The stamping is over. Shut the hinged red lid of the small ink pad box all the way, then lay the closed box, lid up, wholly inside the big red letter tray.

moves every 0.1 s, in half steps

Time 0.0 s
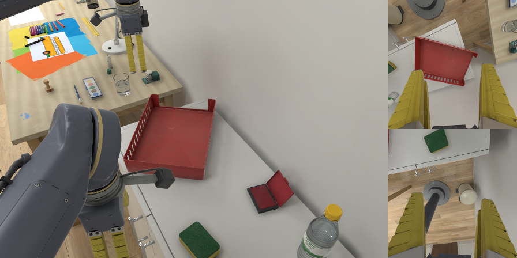C542 R464622317500600500522500402110e434571236 L452615457500600500479500598110e386573509

hold
L506504492502506501500
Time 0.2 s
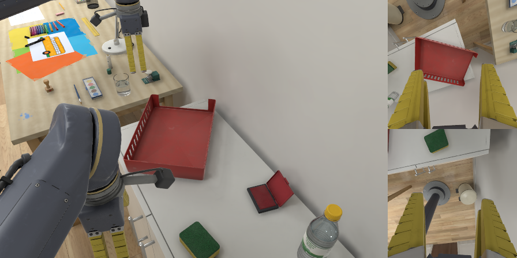C542 R464622317500600500522500402110e434571236 L452615457500600500479500598110e386573509

L518510482506518501500
R499500497 L533520467512532502500
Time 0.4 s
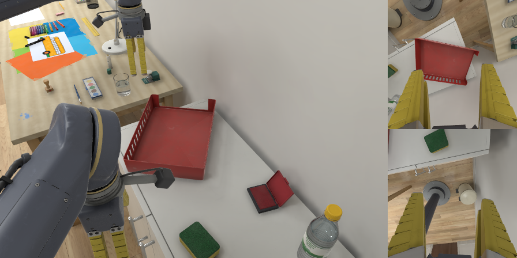C542 R464622317500600500522500402110e434571236 L455616454500600503487497599110e388574507

L543528457518544505500
R498498495 L549532449520550506500
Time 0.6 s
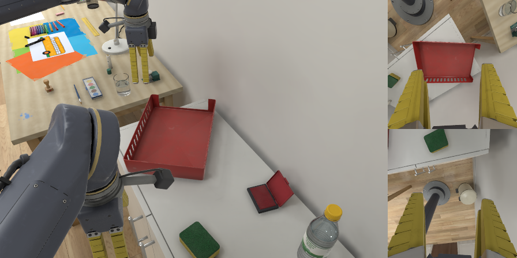C542 R464622316500600500521500402110e434571236 L459620449499600510504491599110e395575503

R498498495 L553532446520552506500
R497496494 L553532446521552504500
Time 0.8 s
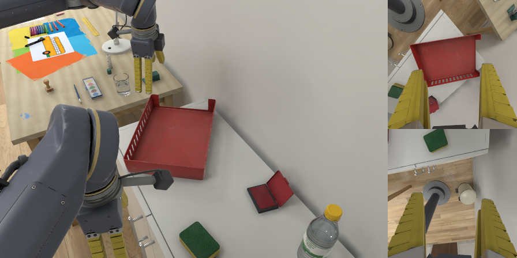C542 R464622316500600500522500402110e433571236 L465623444499599517522484596110e404576497

R497496492 L551534445521554504500e568532434
R496496491 L553532446521554504500
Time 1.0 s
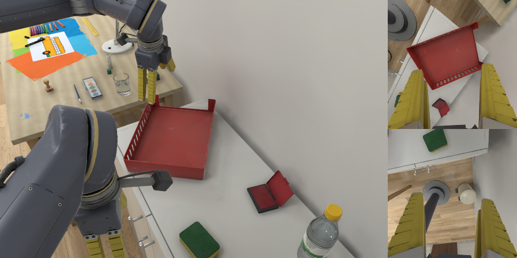C542 R463621315500600500521500402110e433571235 L470626438501597524541478589110e411579490

R496496491 L552532448521552504500e556524435
R496496491 L552532448521552504500e552520435
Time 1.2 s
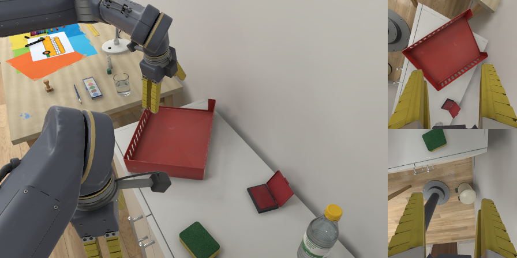C542 R463621314500600500521500402110e432570234 L476630433504595530557473578110e417582483

R494498490 L553532446521552504500e547524436
R494496490 L553532446521552504500e542524436
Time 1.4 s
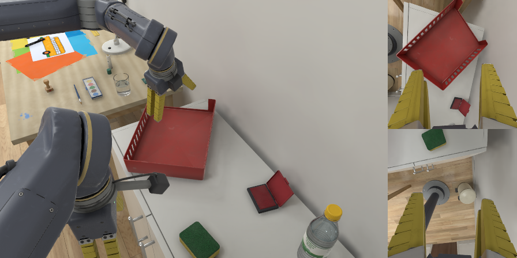C542 R462620313500600500522500402110e432570233 L481633427509593536571469563110e422584476

R495496488 L553532446521552504500e538532436
R495496488 L553532446519554503500e532534438
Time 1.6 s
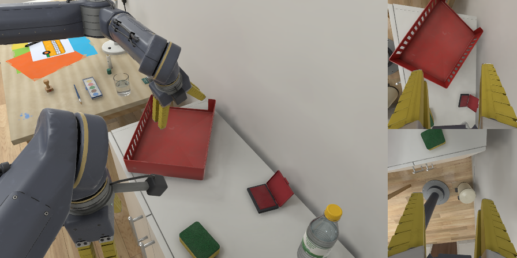C542 R462620312500600500521500402110e431570232 L487636422514590541582466546110e426587469

R495496488 L553532446519554503500e526536441
R495496488 L552532448521552504500
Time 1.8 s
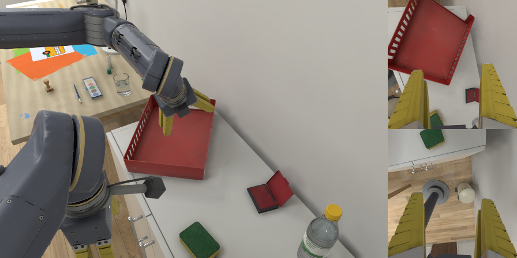C542 R461619310500600500521500402110e430569231 L492640416521588543590465527110e429590463

R495496488 L553532446521552504500
R495496488 L553534446519554503500
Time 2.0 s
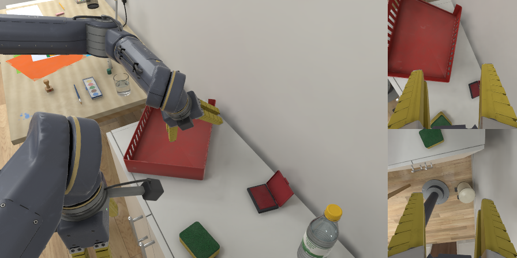C542 R461619309500600500521500402110e430569230 L498643410527585545594466508110e432596456

R495494488 L554532447519554503500
R495494488 L554532447519554503500
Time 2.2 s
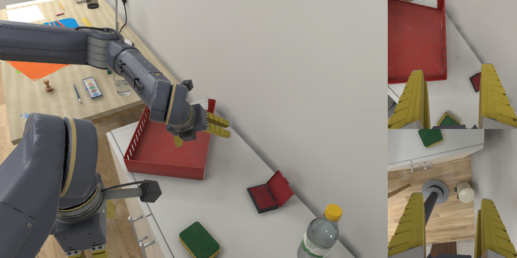C542 R460618308500600500521500402110e429569228 L503646405534583545594468487110e432602450

R497496489 L555534445519554503500
R496496491 L556534448519554503500e502536454
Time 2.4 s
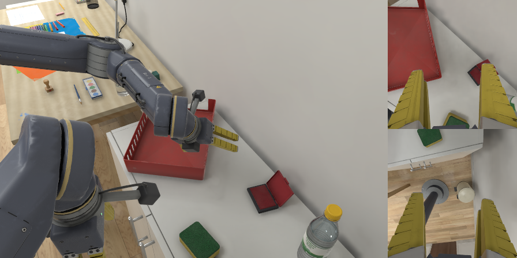C542 R460618307500600500521500402110e428568227 L509650399541580543590472468110e433606444

R496496491 L557538451520554501500e501528458
R496496491 L558538453520554501500
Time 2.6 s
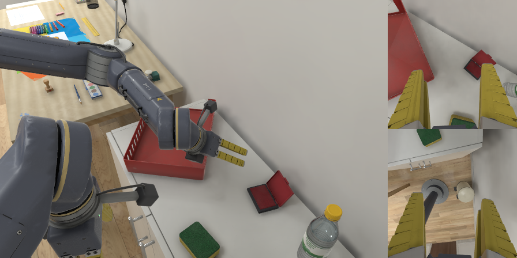C542 R459618306500600500521500402110e427568227 L515654394548578541583476449110e434609439

R496498491 L555540459519554503500
R497498494 L558540462519554503500
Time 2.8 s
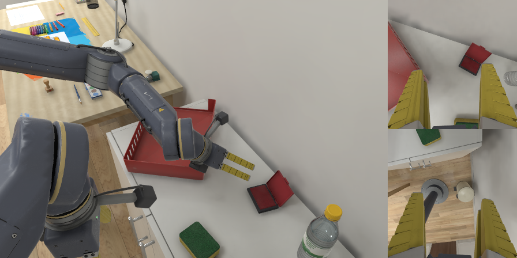C542 R459617305500600500521500402110e427568226 L521658390554576537572482433110e434609436

R497498494 L558544467519554503500
R498498495 L559546470519554503500
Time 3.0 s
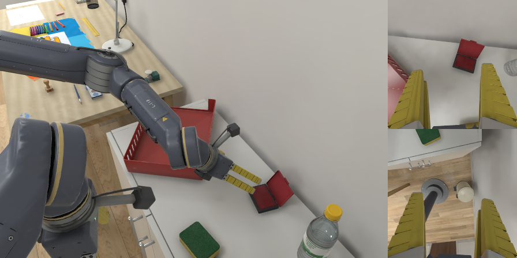C542 R458617305500600500521500402110e426568225 L527663386559574532558489419110e435609433

R498498495 L558546476518554505500
L551540479516548504500
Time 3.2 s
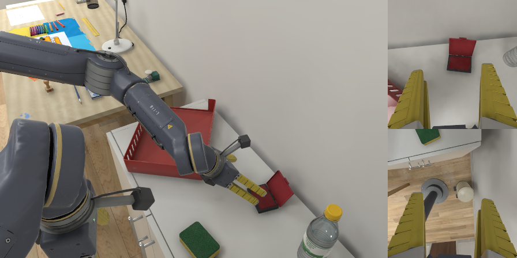C542 R458617304500600500522500402110e426567225 L532668384563574526542496409110e436609430

R499498497 L540532487512538502500
L526520493506524501500
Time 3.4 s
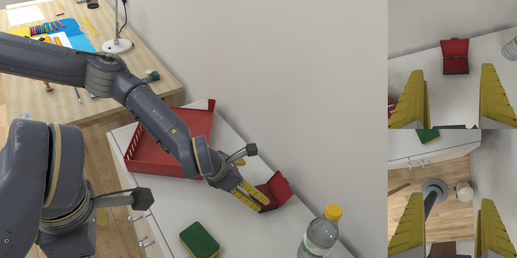C542 R458617304500600500522500402110e426567225 L536671382565573522531501405110e436609427

L513510497
L504500500498504499500
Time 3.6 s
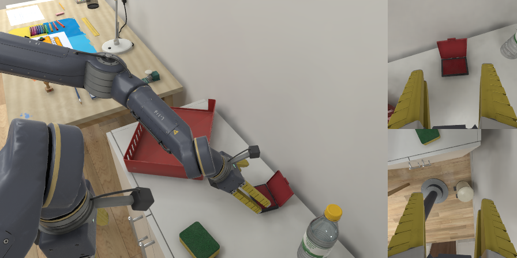C542 R458617304500600500522500402110e426567224 L537672382565573520529501404110e436609427

hold
hold
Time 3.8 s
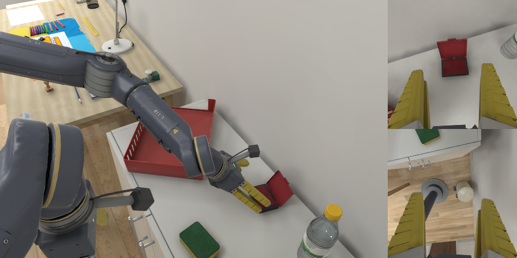C542 R458617304500600500522500402110e426567224 L537671382565573519528500404110e436609427

L504506500
L512514502
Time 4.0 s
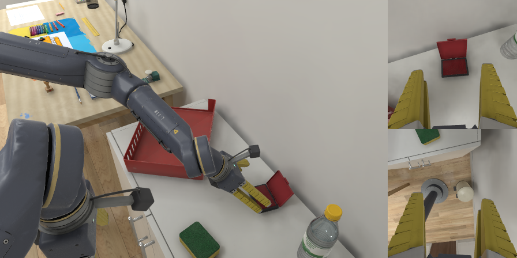C542 R458617304500600500521500402110e426567224 L538672382565573519528500404110e436609427

L523526503
L531534505
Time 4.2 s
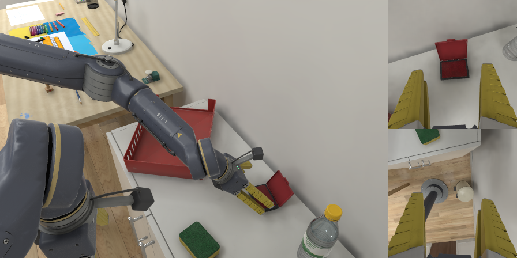C542 R458617304500600500521500402110e426567224 L540675383565573519528500404110e436610424

L529538504
L521536504
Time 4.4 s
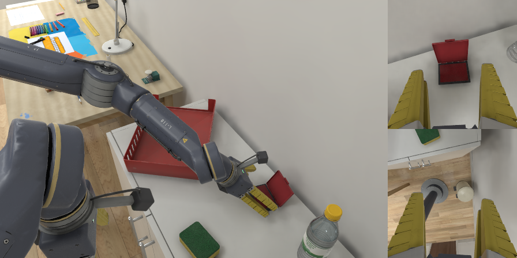C542 R458617304500600500521500402110e426567224 L543679383565573519528500404110e436611419

L513532505
L509528505
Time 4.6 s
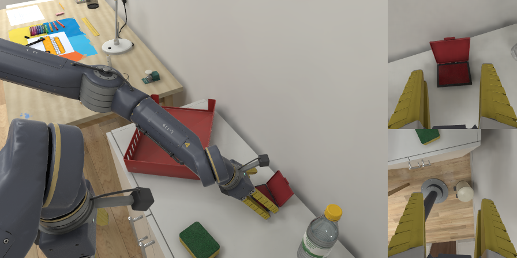C542 R458617304500600500521500402110e426567224 L545682384565573519528500404110e436612416

L506518501
L502508501
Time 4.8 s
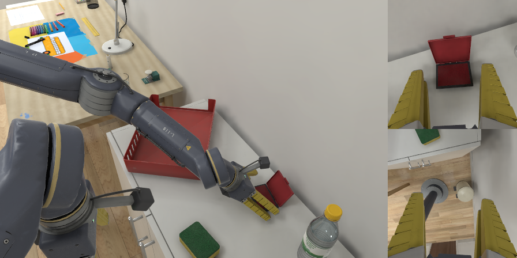C542 R458617304500600500521500402110e426567224 L545684384565573519528500404110e436613414

hold
L500500500500500500466
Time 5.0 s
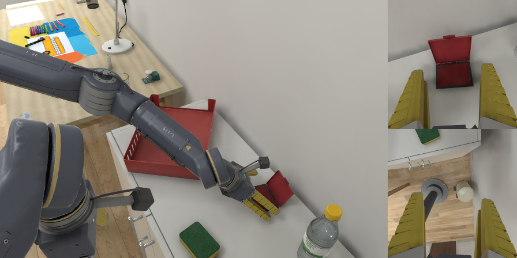C542 R458617304500600500521500402110e426567224 L545684384565573519528500404110e436613414

hold
hold
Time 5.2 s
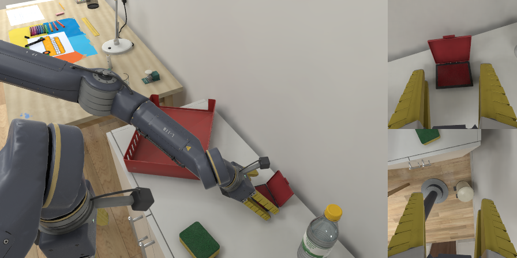C542 R458617304500600500521500402110e426567224 L545684384565573519528500404102e436613414

L500500500
hold
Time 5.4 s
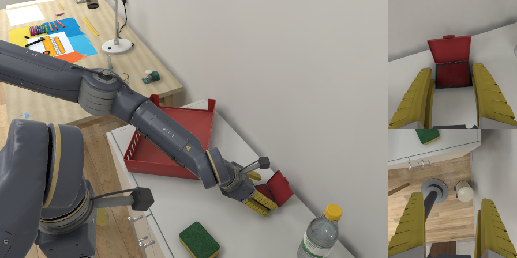C542 R458617304500600500521500402110e426567224 L545684384565573519528500404081e436613414

hold
hold
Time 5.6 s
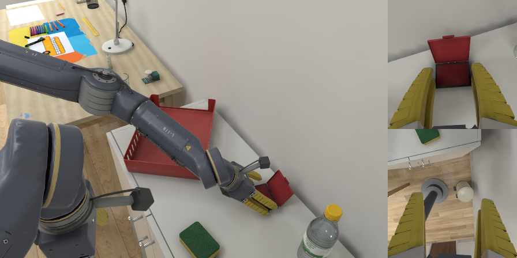C542 R458617304500600500521500402110e426567224 L545683384565573519528500404080e436613414

hold
L486502497500490500494
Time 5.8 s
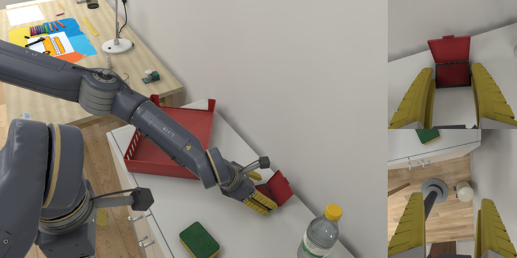C542 R458617304500600500521500402110e426567224 L545683384565573520529500404080e436613414

L469500495500478500500
L454500492500468500500
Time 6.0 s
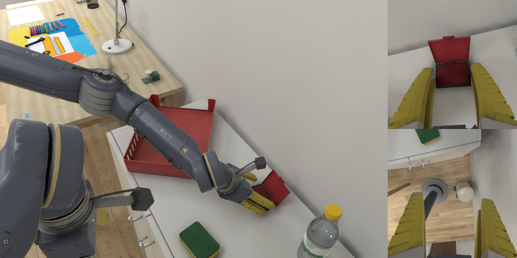C542 R458617304500600500521500402110e426567224 L541683383563573525537500407078e436614414

L449502494500462500500
L446504492502460501500
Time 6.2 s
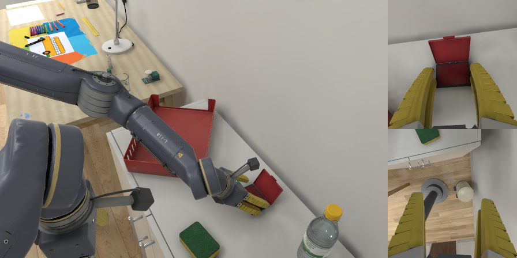C542 R458617304500600500521500402110e426567224 L536683382560573534550499413075e435615413

L444504491502460501500e495510470
L444502491502460501500
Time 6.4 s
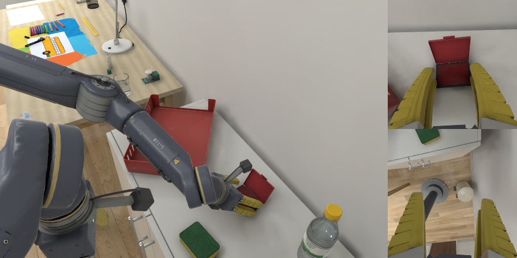C542 R458617304500600500521500402110e426567224 L530683381554573542561500421075e434616411

L446504492502462501500
L450506492502464501500
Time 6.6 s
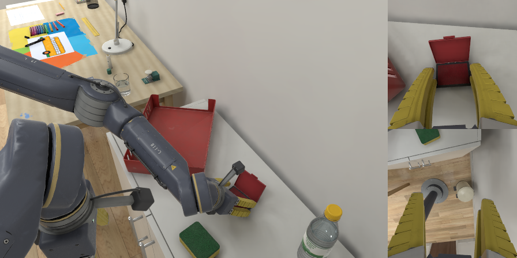C542 R458617304500600500521500402110e426567224 L525683380549573548571500429075e434618408

L457508496499470502500
L474508498499482502500
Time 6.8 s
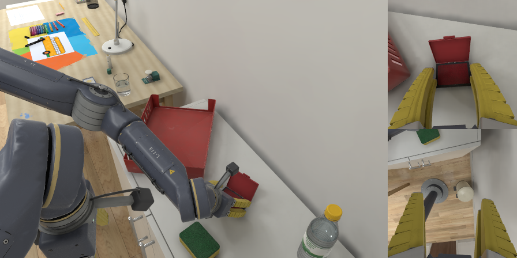C542 R458617304500600500521500402110e426567224 L521683380544573552577499436075e433619405

hold
L497508501
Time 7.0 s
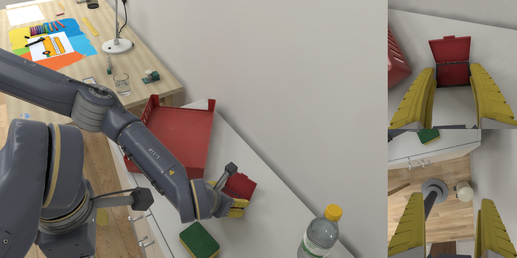C542 R458617304500600500521500402110e426567224 L521683380543573553578500437075e433619404

L497508501502498501500
hold
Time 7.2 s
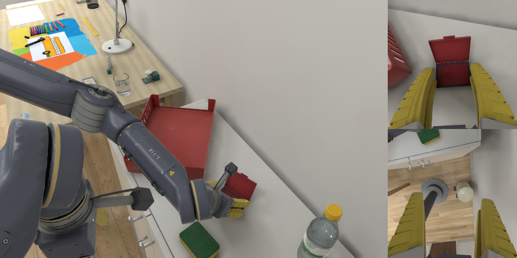C542 R458617304500600500521500402110e426567224 L521683380543573554578500438075e433619404

hold
L497508501499500502528
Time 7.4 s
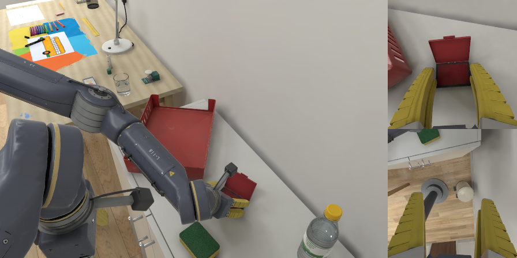C542 R458617304500600500521500402110e426567224 L521683380543573554578500438075e433619404

hold
hold
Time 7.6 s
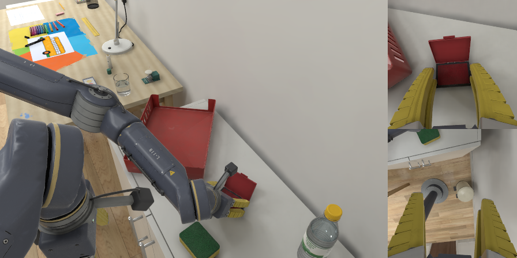C542 R458617304500600500521500402110e426567224 L521683380543573553578500438077e433619404

hold
hold
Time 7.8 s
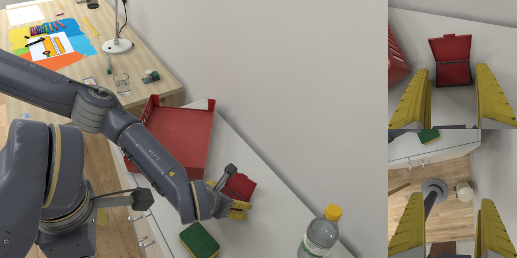C542 R458617304500600500521500402110e426567224 L520684380542573553578500438101e433620404

hold
L500498500
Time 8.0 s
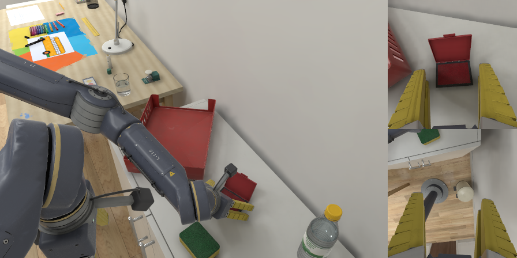C542 R458617304500600500521500402110e426567224 L520684380542573553578500438104e433620404

L499484497
L496466495
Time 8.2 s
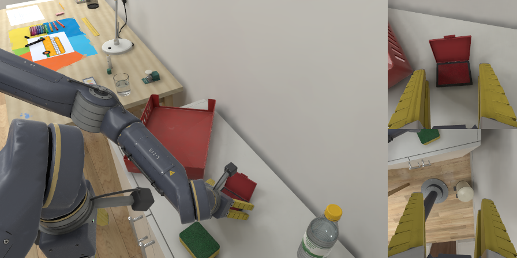C542 R458617304500600500521500402110e426567224 L520682379542573553578500438104e433619404

L492450498500506500500
L491444504497516501460
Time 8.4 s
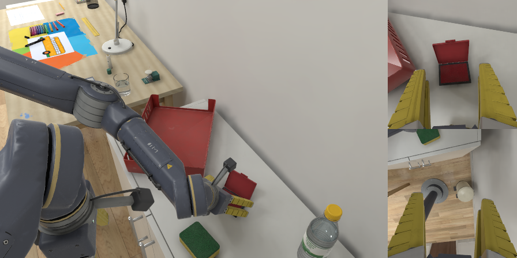C542 R458617304500600500521500402110e426567224 L519676379544573552576500435104e433618407

L493448514493534501460
L493456521490548502460e497482631
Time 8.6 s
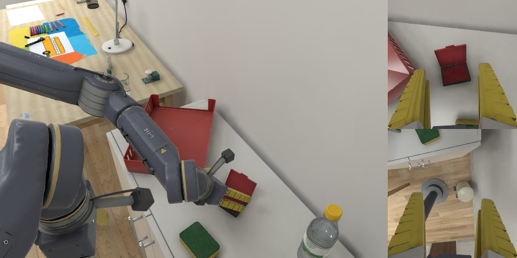C542 R458617304500600500521500402110e426567224 L518671381550575543567498426099e434618417

L493466526490556502500
L493472526490558502460
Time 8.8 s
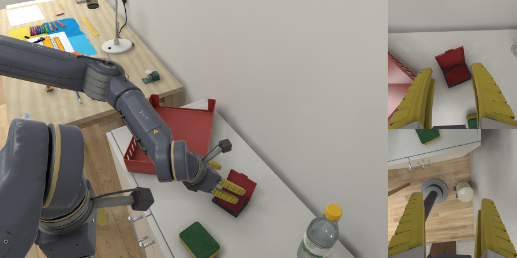C542 R458617304500600500522500402110e426567224 L518668383558576530550496414076e433615431

L492480528487560502460
L495484531487560503462
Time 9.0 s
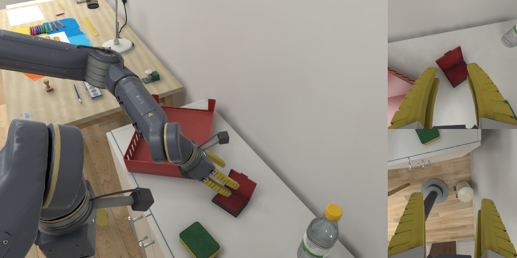C542 R458617304500600500521500402110e426567224 L517666386562577514531492405061e430613444

L497488537487560503500
L498494539487560502500
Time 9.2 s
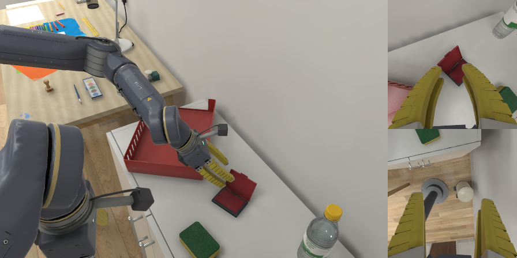C542 R458617304500600500521500402110e426567224 L516665390562578499511489401037e427611455

L501500546487560503500
L500506547488558501500
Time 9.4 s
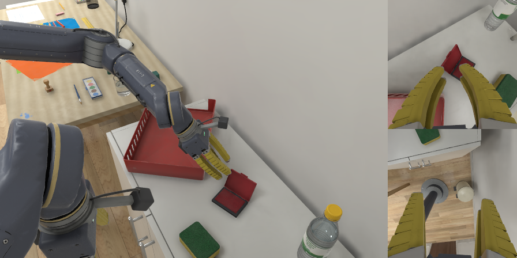C542 R458617304500600500521500402110e426567224 L517665394560578483491485402032e423609464

L501508546488552501500
L501508541490546502500
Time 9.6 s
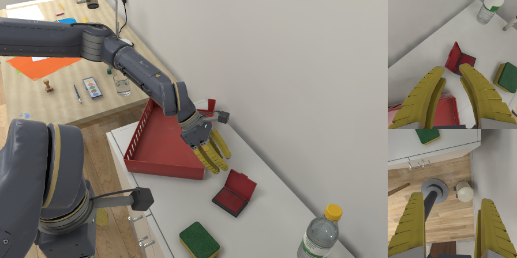C542 R458617304500600500521500402110e426567224 L516666399555578470474482405032e419607471

L504504527493528501500
L503502513496512498500
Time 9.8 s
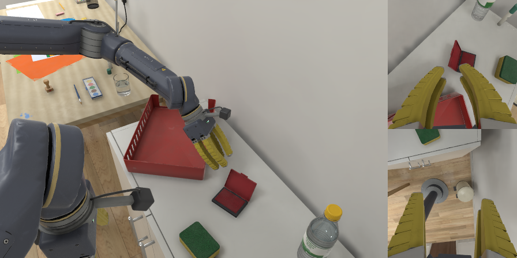C542 R458617304500600500521500402110e426567224 L517666401552577464466480408032e418606474

hold
L500500500500500500500
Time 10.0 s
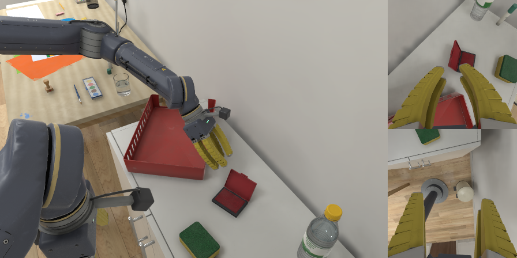C542 R458617304500600500521500402110e426567224 L517666401553577463465480409032e418606474

hold
L509510496
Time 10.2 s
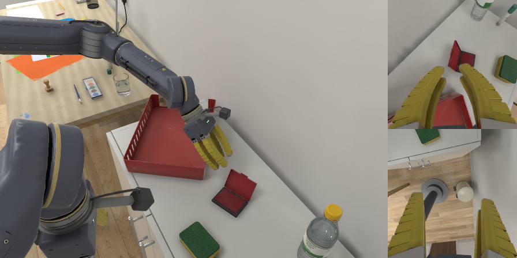C542 R458617304500600500521500402110e426567224 L517666401552577463465480408032e418606474

L517524493
L527536487
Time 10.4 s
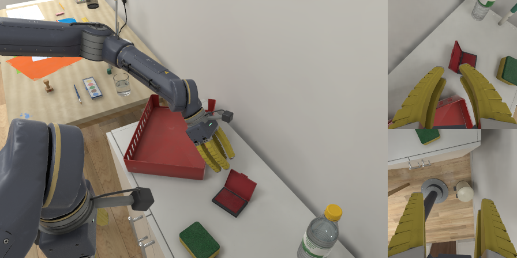C542 R458617304500600500521500402110e426567224 L519669400552577463465480408032e419607472

L531540484500502500500
L530538486
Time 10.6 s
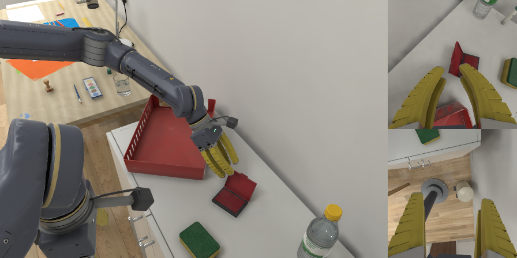C542 R458617304500600500521500402110e426567224 L522674398552577463464480409032e421609468

L524530488
L515518492
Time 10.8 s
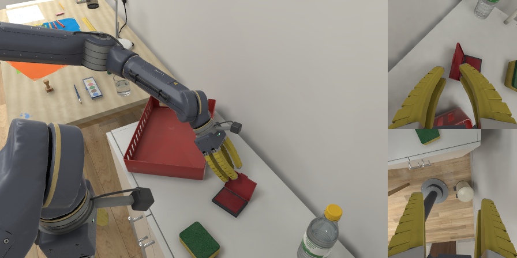C542 R458617304500600500521500402110e426567224 L525676397552577463464480409032e422611464

hold
hold
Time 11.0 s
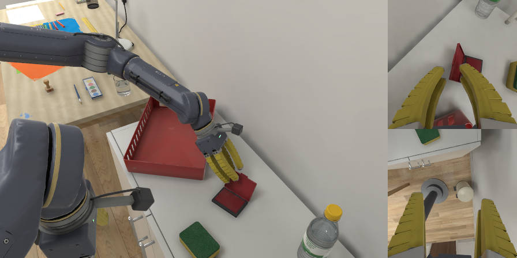C542 R458617304500600500522500402110e426567224 L525677397552577463464480409032e423612463

L499500502500500500467
hold
L500500500
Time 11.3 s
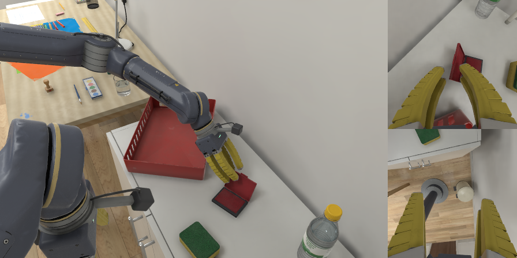C542 R458617304500600500521500402110e426567224 L525677397552577463464480409032e422612463

hold
hold
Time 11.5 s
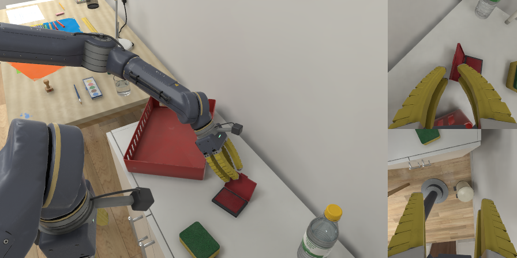C542 R458617304500600500521500402110e426567224 L525677397552577463464480409018e422612463

hold
hold
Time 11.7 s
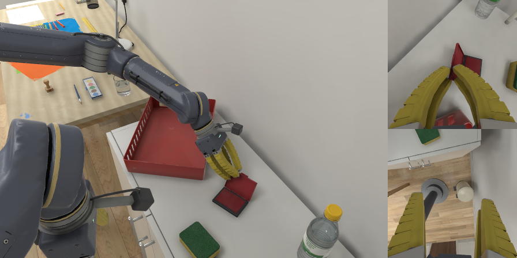C542 R458617304500600500521500402110e426567224 L525677397552577463464480409005e422612463

hold
hold
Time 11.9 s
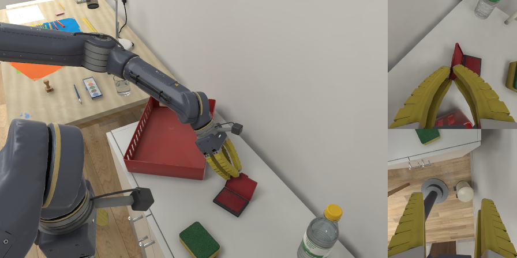C542 R458617304500600500521500402110e426567224 L525676397552577463464480409004e422611463

hold
L497498496505504494500
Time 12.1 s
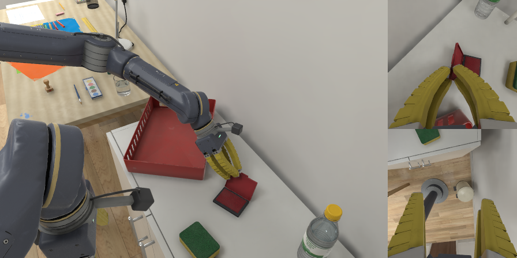C542 R458617304500600500521500402110e426567224 L525676397552577462464480409004e422611463

L495496493510508485500
L490494488515512481500
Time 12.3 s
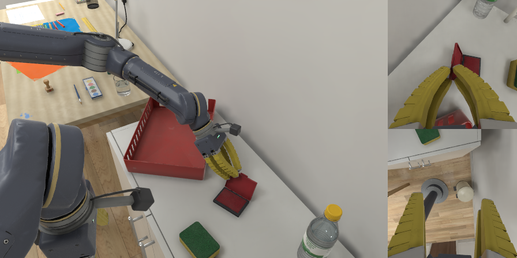C542 R458617304500600500521500402110e426567224 L525676397554576464461484409004e422612464

L489496486518516478500
L488496485521516477500
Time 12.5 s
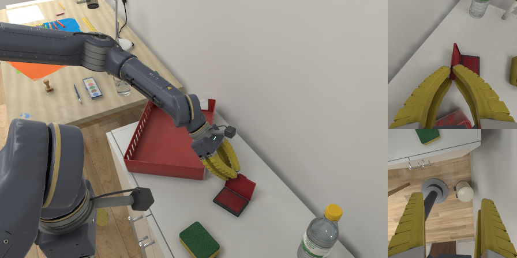C542 R458617304500600500521500402110e426567224 L523675395558573465455493411004e421612465

L486498484523516478500
L486500484524516479500
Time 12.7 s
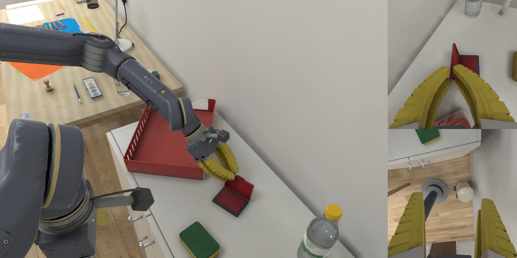C542 R458617304500600500521500402110e426567224 L522674394562571468450504413004e420613466

L487502482526516480500
L488504485528514481500
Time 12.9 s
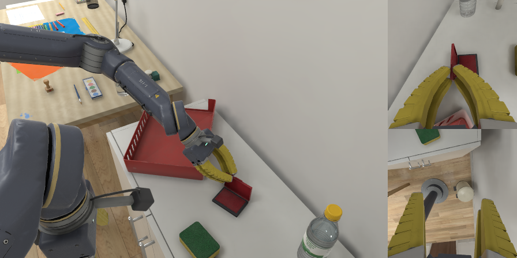C542 R458617304500600500521500402110e426567224 L521674392566569470446516417004e419615466

L488506485528512481500
L488508485528512481500
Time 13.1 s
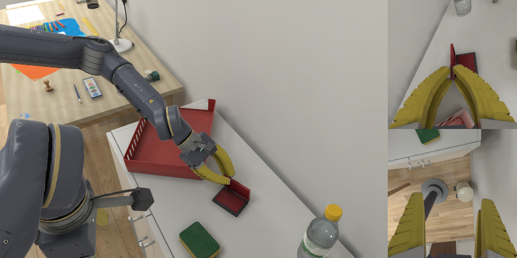C542 R458617304500600500521500402110e426567224 L519674390570567474444528422003e419616465

L488510485528510481500
L490510488524506483500
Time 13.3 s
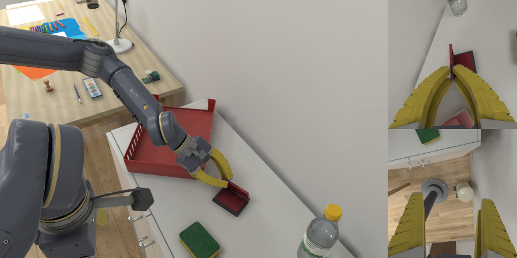C542 R458617304500600500521500402110e426567224 L518675389573564478444539427003e418618464

L494508490520504488500
L498504495513502493500
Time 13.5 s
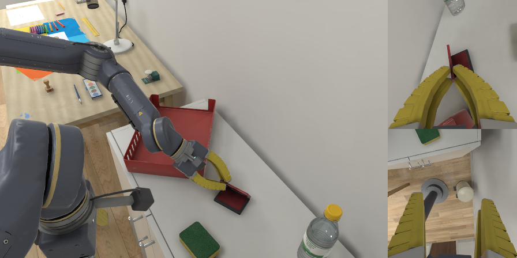C542 R458617304500600500521500402110e426567224 L517676388576562481445547431003e418620463

L499502497506500497525
hold
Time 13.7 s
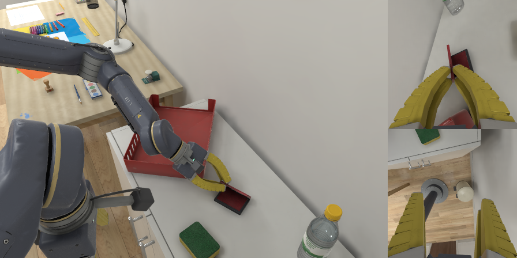C542 R458617304500600500521500402110e426567224 L517676387577562483445550433003e418620463

hold
hold
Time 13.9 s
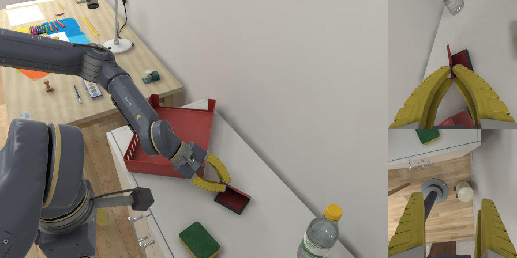C542 R458617304500600500521500402110e426567224 L517676387577561483445550433005e418621462

hold
L500500500
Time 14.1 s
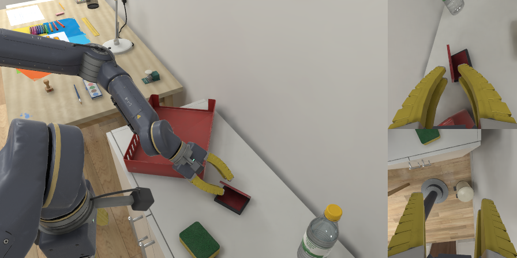C542 R458617304500600500521500402110e426567224 L517676387577562483445550433032e418621462

L501498498
L503490490497500505500
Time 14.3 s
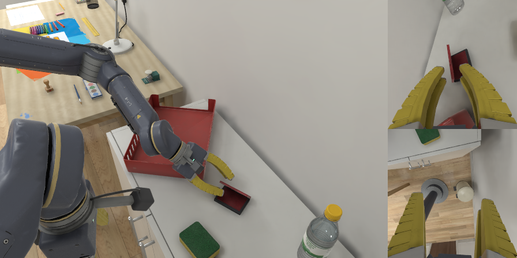C542 R458617304500600500521500402110e426567224 L517676387577562483445550433032e418621462

L503480481492500512500
L503474477488498519500
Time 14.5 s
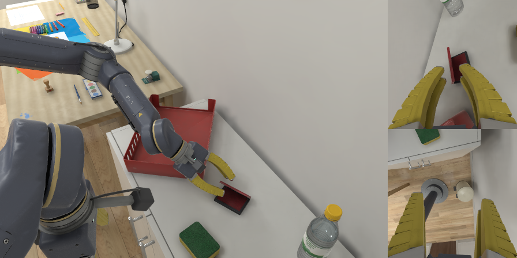C542 R458617304500600500521500402110e426567224 L518674386575564481444546431032e420618462

L504476475486498522500
L502484474484498526500
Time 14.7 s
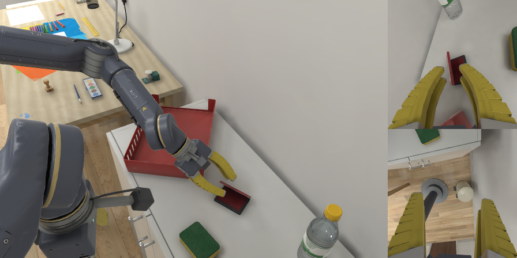C542 R458617304500600500521500402110e426567224 L518671383570568479441538429032e422615461

L498496474484498526500
L492504476484498526500
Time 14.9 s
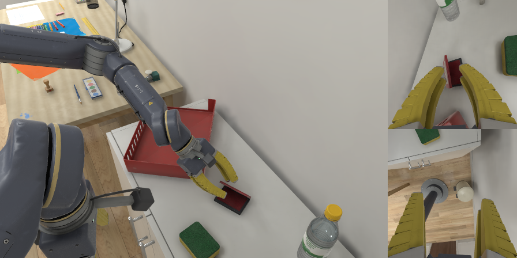C542 R458617304500600500521500402110e426567224 L518671380564573475439529427032e425612459

L490510481484498526500
L489512483483498525500
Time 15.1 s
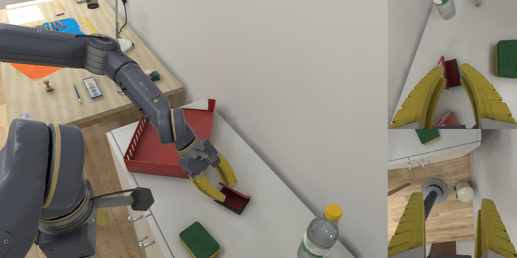C542 R458617304500600500521500402110e426567224 L517672378557577472437519425032e426610458

L486516484485498524500
L488518485487498520500
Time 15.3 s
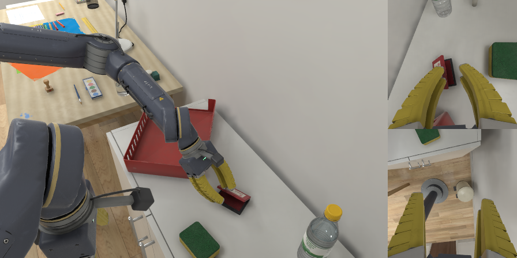C542 R458617304500600500521500402110e426567224 L515673377550580468436509423032e427610457

L489520486489498517500
L492524489
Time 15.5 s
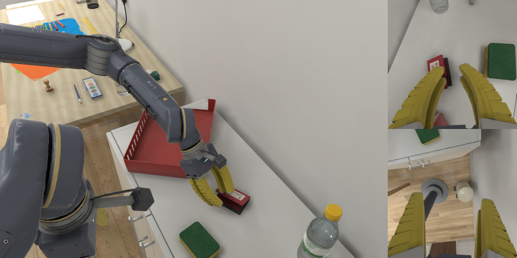C542 R458617304500600500521500402110e426567224 L514675375546582465437502423032e427610455

L492526489498500504500
L493526492
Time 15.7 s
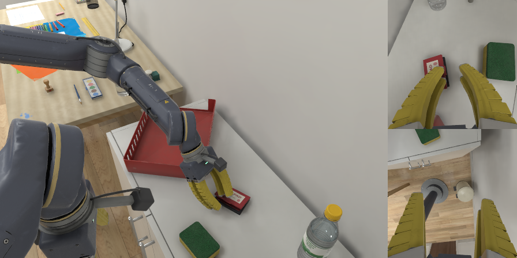C542 R458617304500600500521500402110e426567224 L513678374544582464437500423032e427611454

L494524495
L497520496
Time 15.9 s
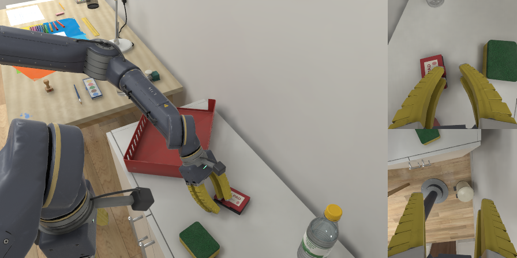C542 R458617304500600500521500402110e426567224 L513681373544582464437500423032e427613454

L498516499
L498516499
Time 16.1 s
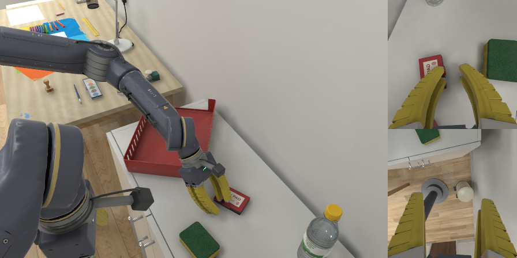C542 R458617304500600500521500402110e426567224 L513681373545582464437501423032e427613453

L500518500
hold
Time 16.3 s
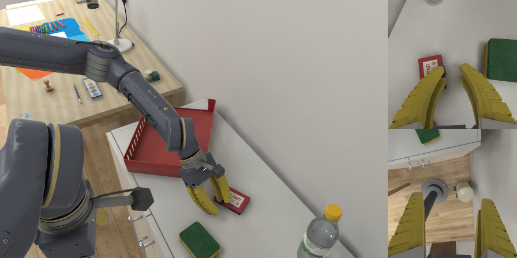C542 R458617304500600500521500402110e426567224 L513682373545582464437501423032e427614453

hold
hold
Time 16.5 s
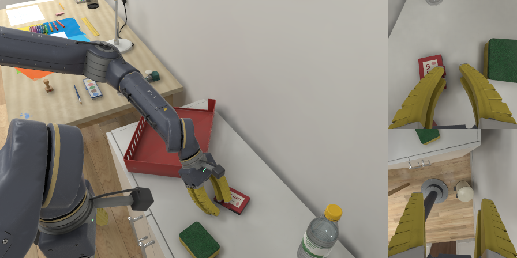C542 R458617304500600500521500402110e426567224 L513682373545582465437501422032e427614453

L497502501
L499494502499500502540
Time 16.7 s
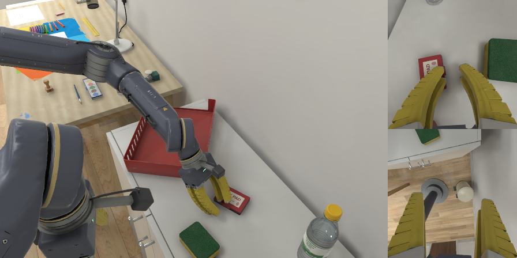C542 R458617304500600500521500402110e426567224 L513682373545582465437501423032e427614453

L503486506497500501540
L510482512497500501540
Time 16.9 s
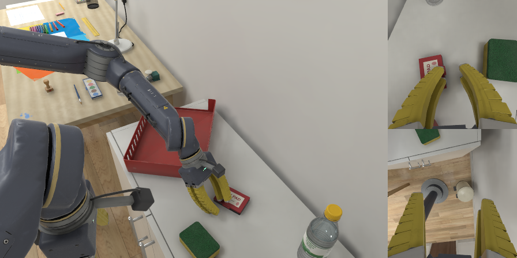C542 R458617304500600500521500402110e426567224 L513681373544582464437501422034e427613453

L520486526498500499540
L529494535500500500538
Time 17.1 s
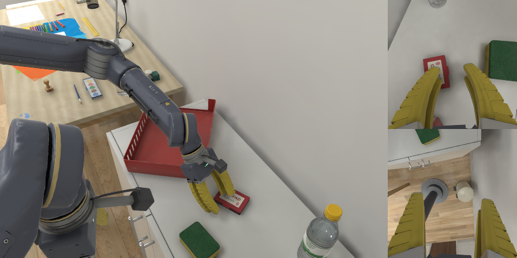C542 R458617304500600500521500402110e426567224 L515679376545582464437500423058e427612454

L532500539
L526500532
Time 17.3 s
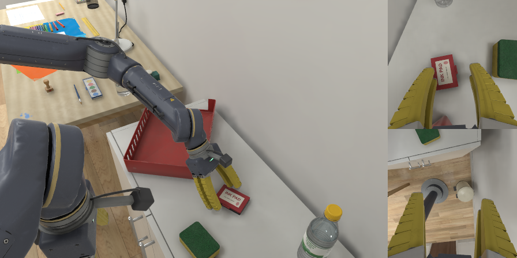C542 R458617304500600500521500402110e426567224 L518679380544582464437500422078e427611455

L513502518
hold
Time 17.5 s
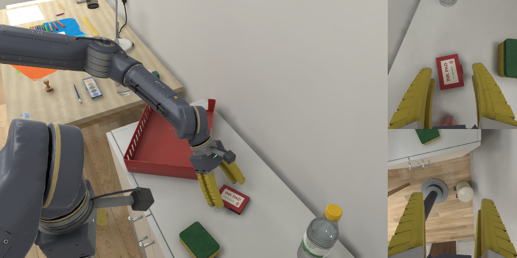C542 R458617304500600500521500402110e426567224 L520679382544582464437500423084e427611455

hold
hold
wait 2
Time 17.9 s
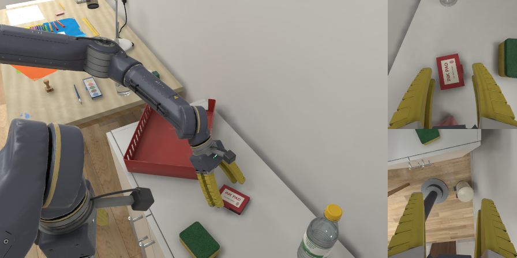C542 R458617304500600500521500402110e426567224 L520679382544582464437500422084e427611455

L504502505500490500500
L510506507500482500500
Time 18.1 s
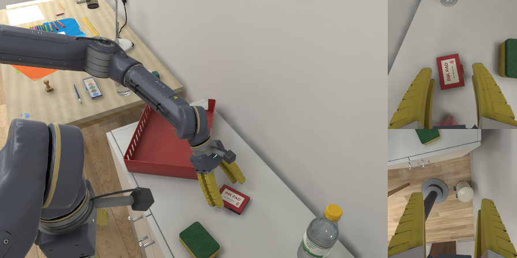C542 R458617304500600500521500402110e426567224 L520679382545582465439500421084e427611455

L508514506500484500500
L504522505
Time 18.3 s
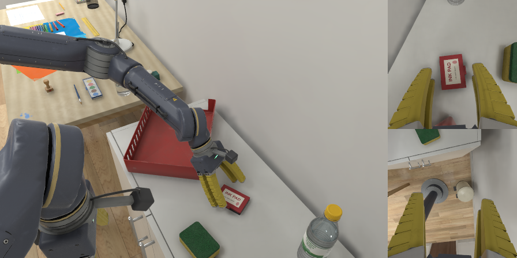C542 R458617304500600500521500402110e426567224 L521681383547582468444500417084e427612454

L501526503
L500522500
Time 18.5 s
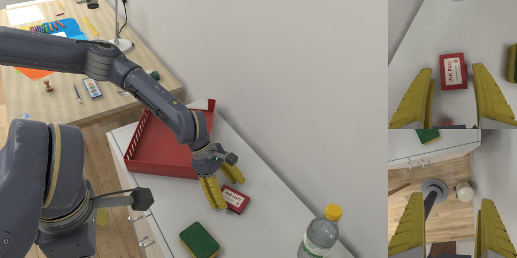C542 R458617304500600500521500402110e426567224 L521683383548582468444500417084e427613453

L500512500
hold
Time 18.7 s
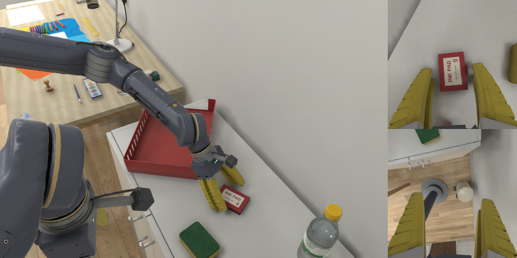C542 R458617304500600500521500402110e426567224 L521685383548582468444500417084e427614452

hold
L500500500500500500467
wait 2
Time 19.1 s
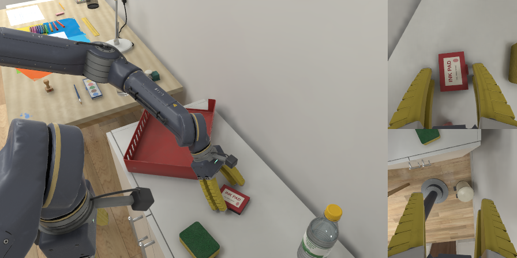C542 R458617304500600500521500402110e426567224 L521685383548582468444500417084e427614452

hold
hold
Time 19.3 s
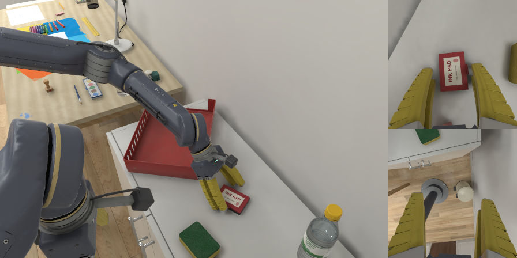C542 R458617304500600500521500402110e426567224 L521685383548582468444500417075e427614452

hold
hold
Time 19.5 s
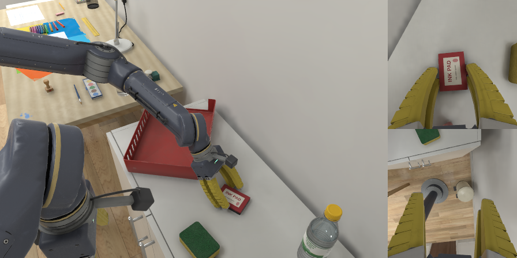C542 R458617304500600500521500402110e426567224 L521685383548582468444500417060e427614452

hold
hold
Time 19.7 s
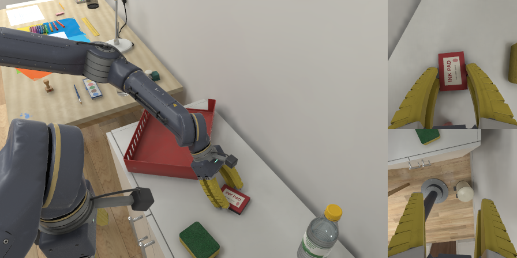C542 R458617304500600500521500402110e426567224 L521685383548582468444500417060e427614452

L500502500
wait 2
L500486500500498500500
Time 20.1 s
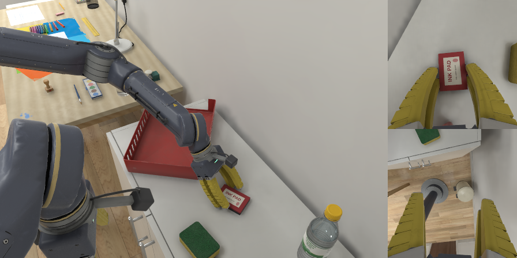C542 R458617304500600500521500402110e426567224 L521685383548582468444500417060e427614452

L499468502500496500500
L498444508500492500500
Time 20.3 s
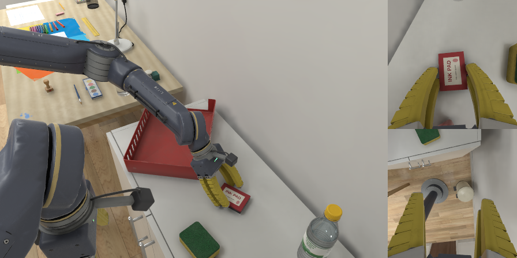C542 R458617304500600500521500402110e426567224 L521682384548582469446500416060e427613454

L493432514500492500500
L492438516500492500500
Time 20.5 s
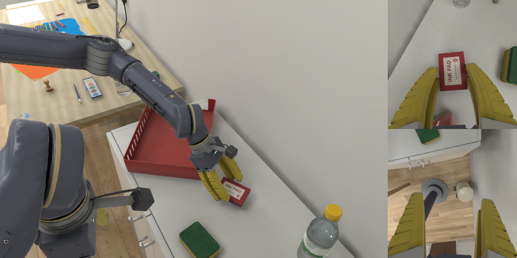C542 R458617304500600500521500402110e426567224 L521675385549582471448501414060e427609457

L493458514
L496480507
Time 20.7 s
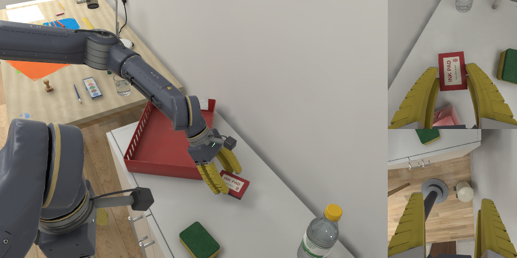C542 R458617304500600500521500402110e426567224 L520670386550582472450501413060e426607459

hold
hold
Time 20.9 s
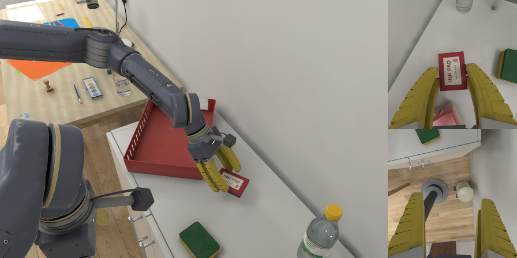C542 R458617304500600500521500402110e426567224 L519669387550582472450500413060e426606460

L500500500
L499498502500498500500
L494492512
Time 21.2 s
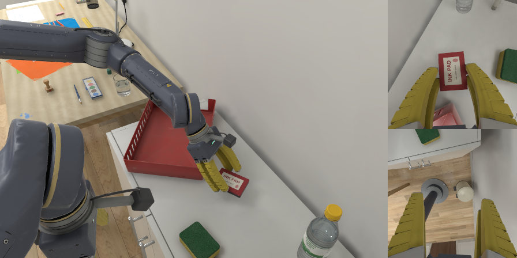C542 R458617304500600500521500402110e426567224 L519669387550582472450500413060e426606460

L486482527
L475470548
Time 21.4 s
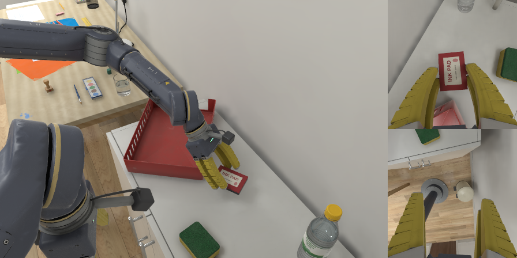C542 R458617304500600500521500402110e426567224 L518668389550582472451501413060e425605463

L465464567499498502500
L458468582499496502500
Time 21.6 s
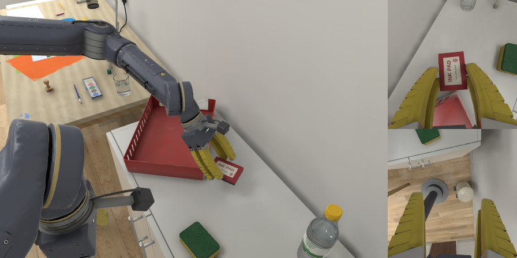C542 R458617304500600500521500402110e426567224 L515664396550582473451501413060e422603470

L453476586
L451488590500498500500
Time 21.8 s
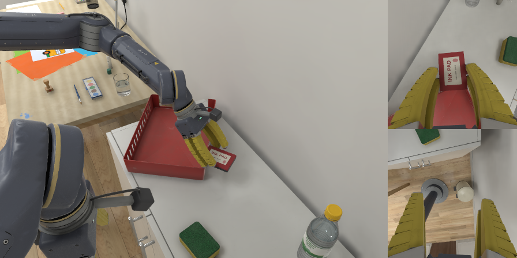C542 R458617304500600500521500402110e426567224 L510661405551582473453500412060e416601478

L450496591500496500500
L449500593
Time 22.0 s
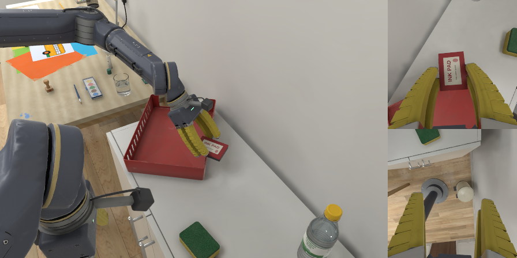C542 R458617304500600500521500402110e426567224 L505661414551582474454501411060e410600486

L450500591499496502500
L450500591
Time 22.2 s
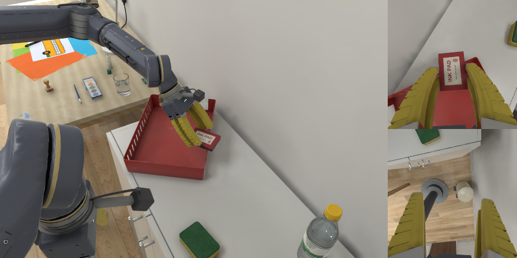C542 R458617304500600500521500402110e426567224 L499661424551582474455500411060e403598493

L450500591500498500500
L452504592500496500500
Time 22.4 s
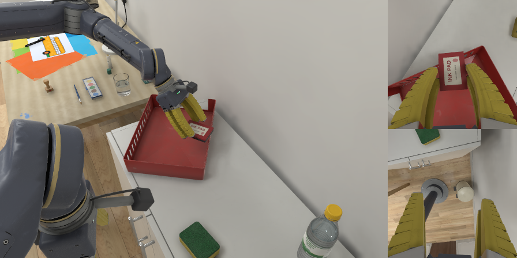C542 R458617304500600500521500402110e426567224 L494661434551582475456500410060e396597499

L454512589
L458536577500496500500
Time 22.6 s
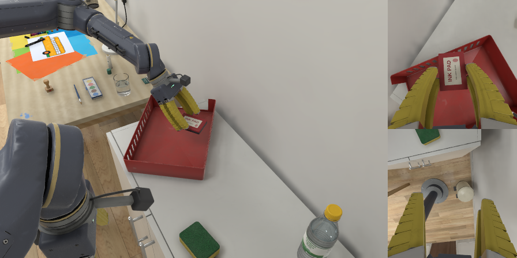C542 R458617304500600500521500402110e426567224 L490662443552582475457500410060e388595504

L465560563500496500500
L479578541
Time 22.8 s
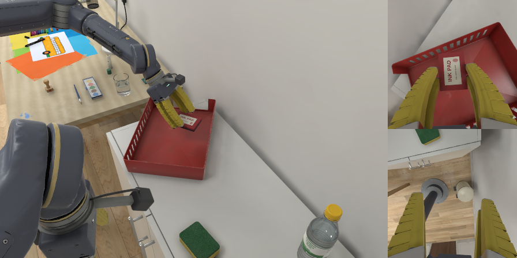C542 R458617304500600500521500402110e426567224 L486668450552582476458500409060e383597507

L488578523500496500500
L494564511
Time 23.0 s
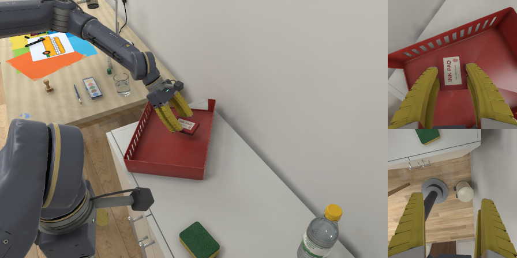C542 R458617304500600500521500402110e426567224 L484676452552582476459500409060e382600506

L497544505
L499530502
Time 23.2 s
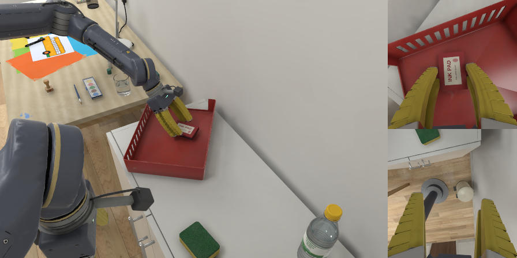C542 R458617304500600500521500402110e426567224 L484681453553582477460500408060e382602506

L500522500
L500514500
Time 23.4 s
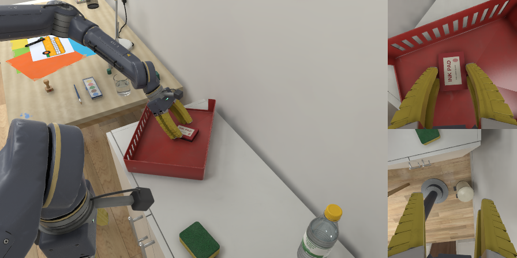C542 R458617304500600500521500402110e426567224 L484683453553582477460500408060e382603505

hold
hold
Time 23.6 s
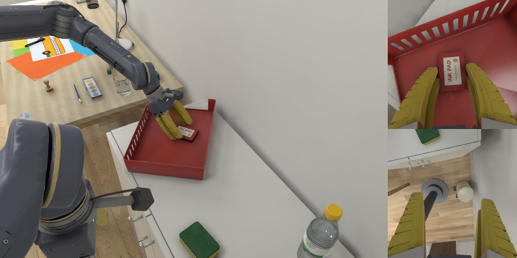C542 R458617304500600500521500402110e426567224 L484684453553582477460500408060e382603505

L500500500500500500520
L500496500
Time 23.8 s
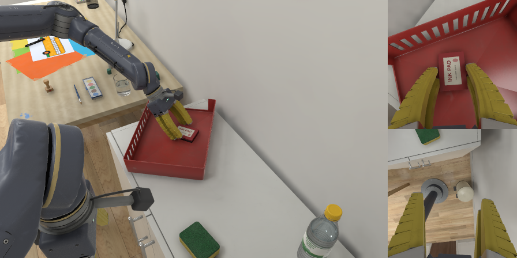C542 R458617304500600500521500402110e426567224 L484684453553582477460500408060e382603505

L500482500
L498464499
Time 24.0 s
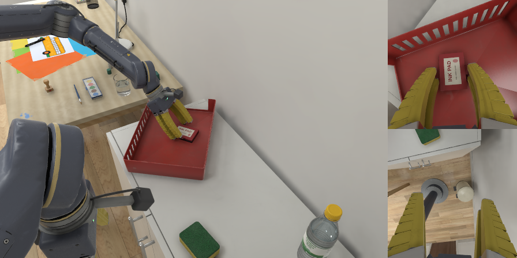C542 R458617304500600500521500402110e426567224 L484681453553582477460500408071e382603505

L492436503
L486416506
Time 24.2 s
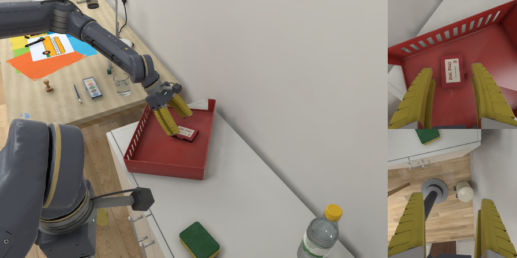C542 R458617304500600500521500402110e426567224 L483674453553582477460500408081e381600507

L478406511
L474410511
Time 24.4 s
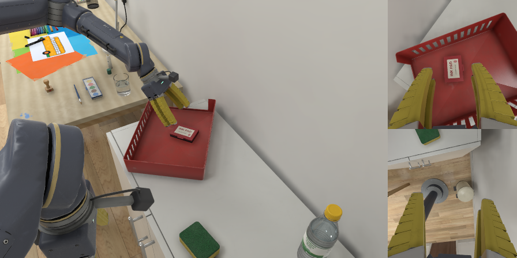C542 R458617304500600500521500402110e426567224 L480665455553582477460500408081e378595509

L477430510
L483452507
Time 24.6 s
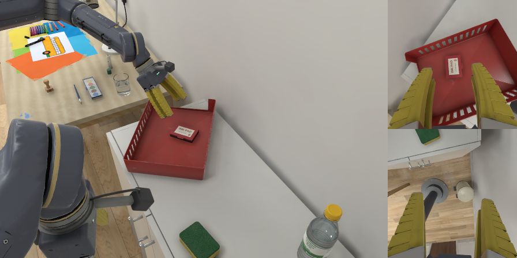C542 R458617304500600500521500402110e426567224 L478658456553582477460500408081e375591512

L492478503
L497492501
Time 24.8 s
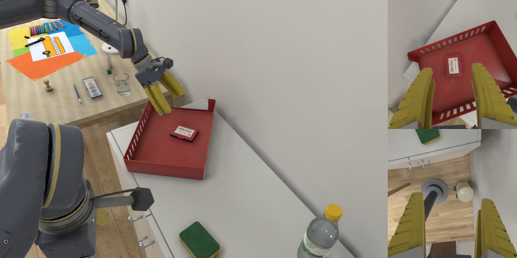C542 R458617304500600500521500402110e426567224 L477656456553582477460500408081e373590513

hold
hold
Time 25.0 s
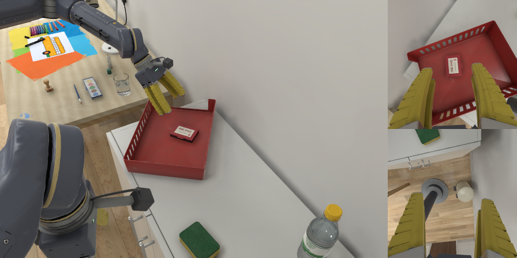C542 R458617304500600500521500402110e426567224 L477656456553582477460500408081e373590513

hold
hold
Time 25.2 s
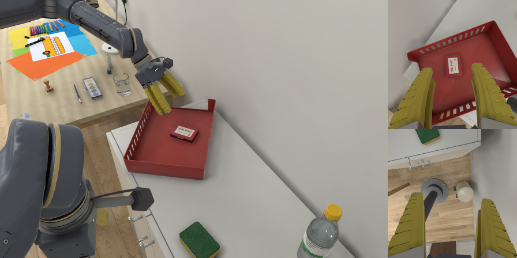C542 R458617304500600500521500402110e426567224 L477656456553582477460500408081e373590513

hold
hold
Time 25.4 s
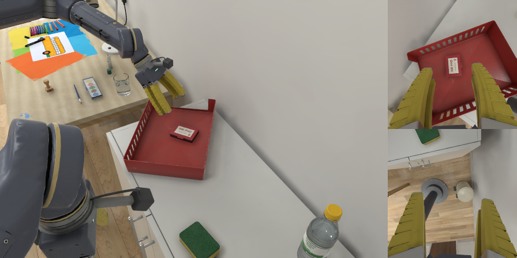C542 R458617304500600500521500402110e426567224 L477656456553582477460500408081e373590513

hold
hold
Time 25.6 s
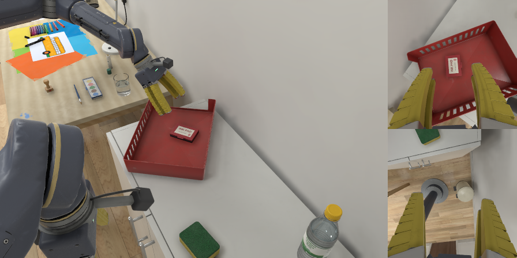C542 R458617304500600500521500402110e426567224 L477656456553582477460500408081e373590513

done
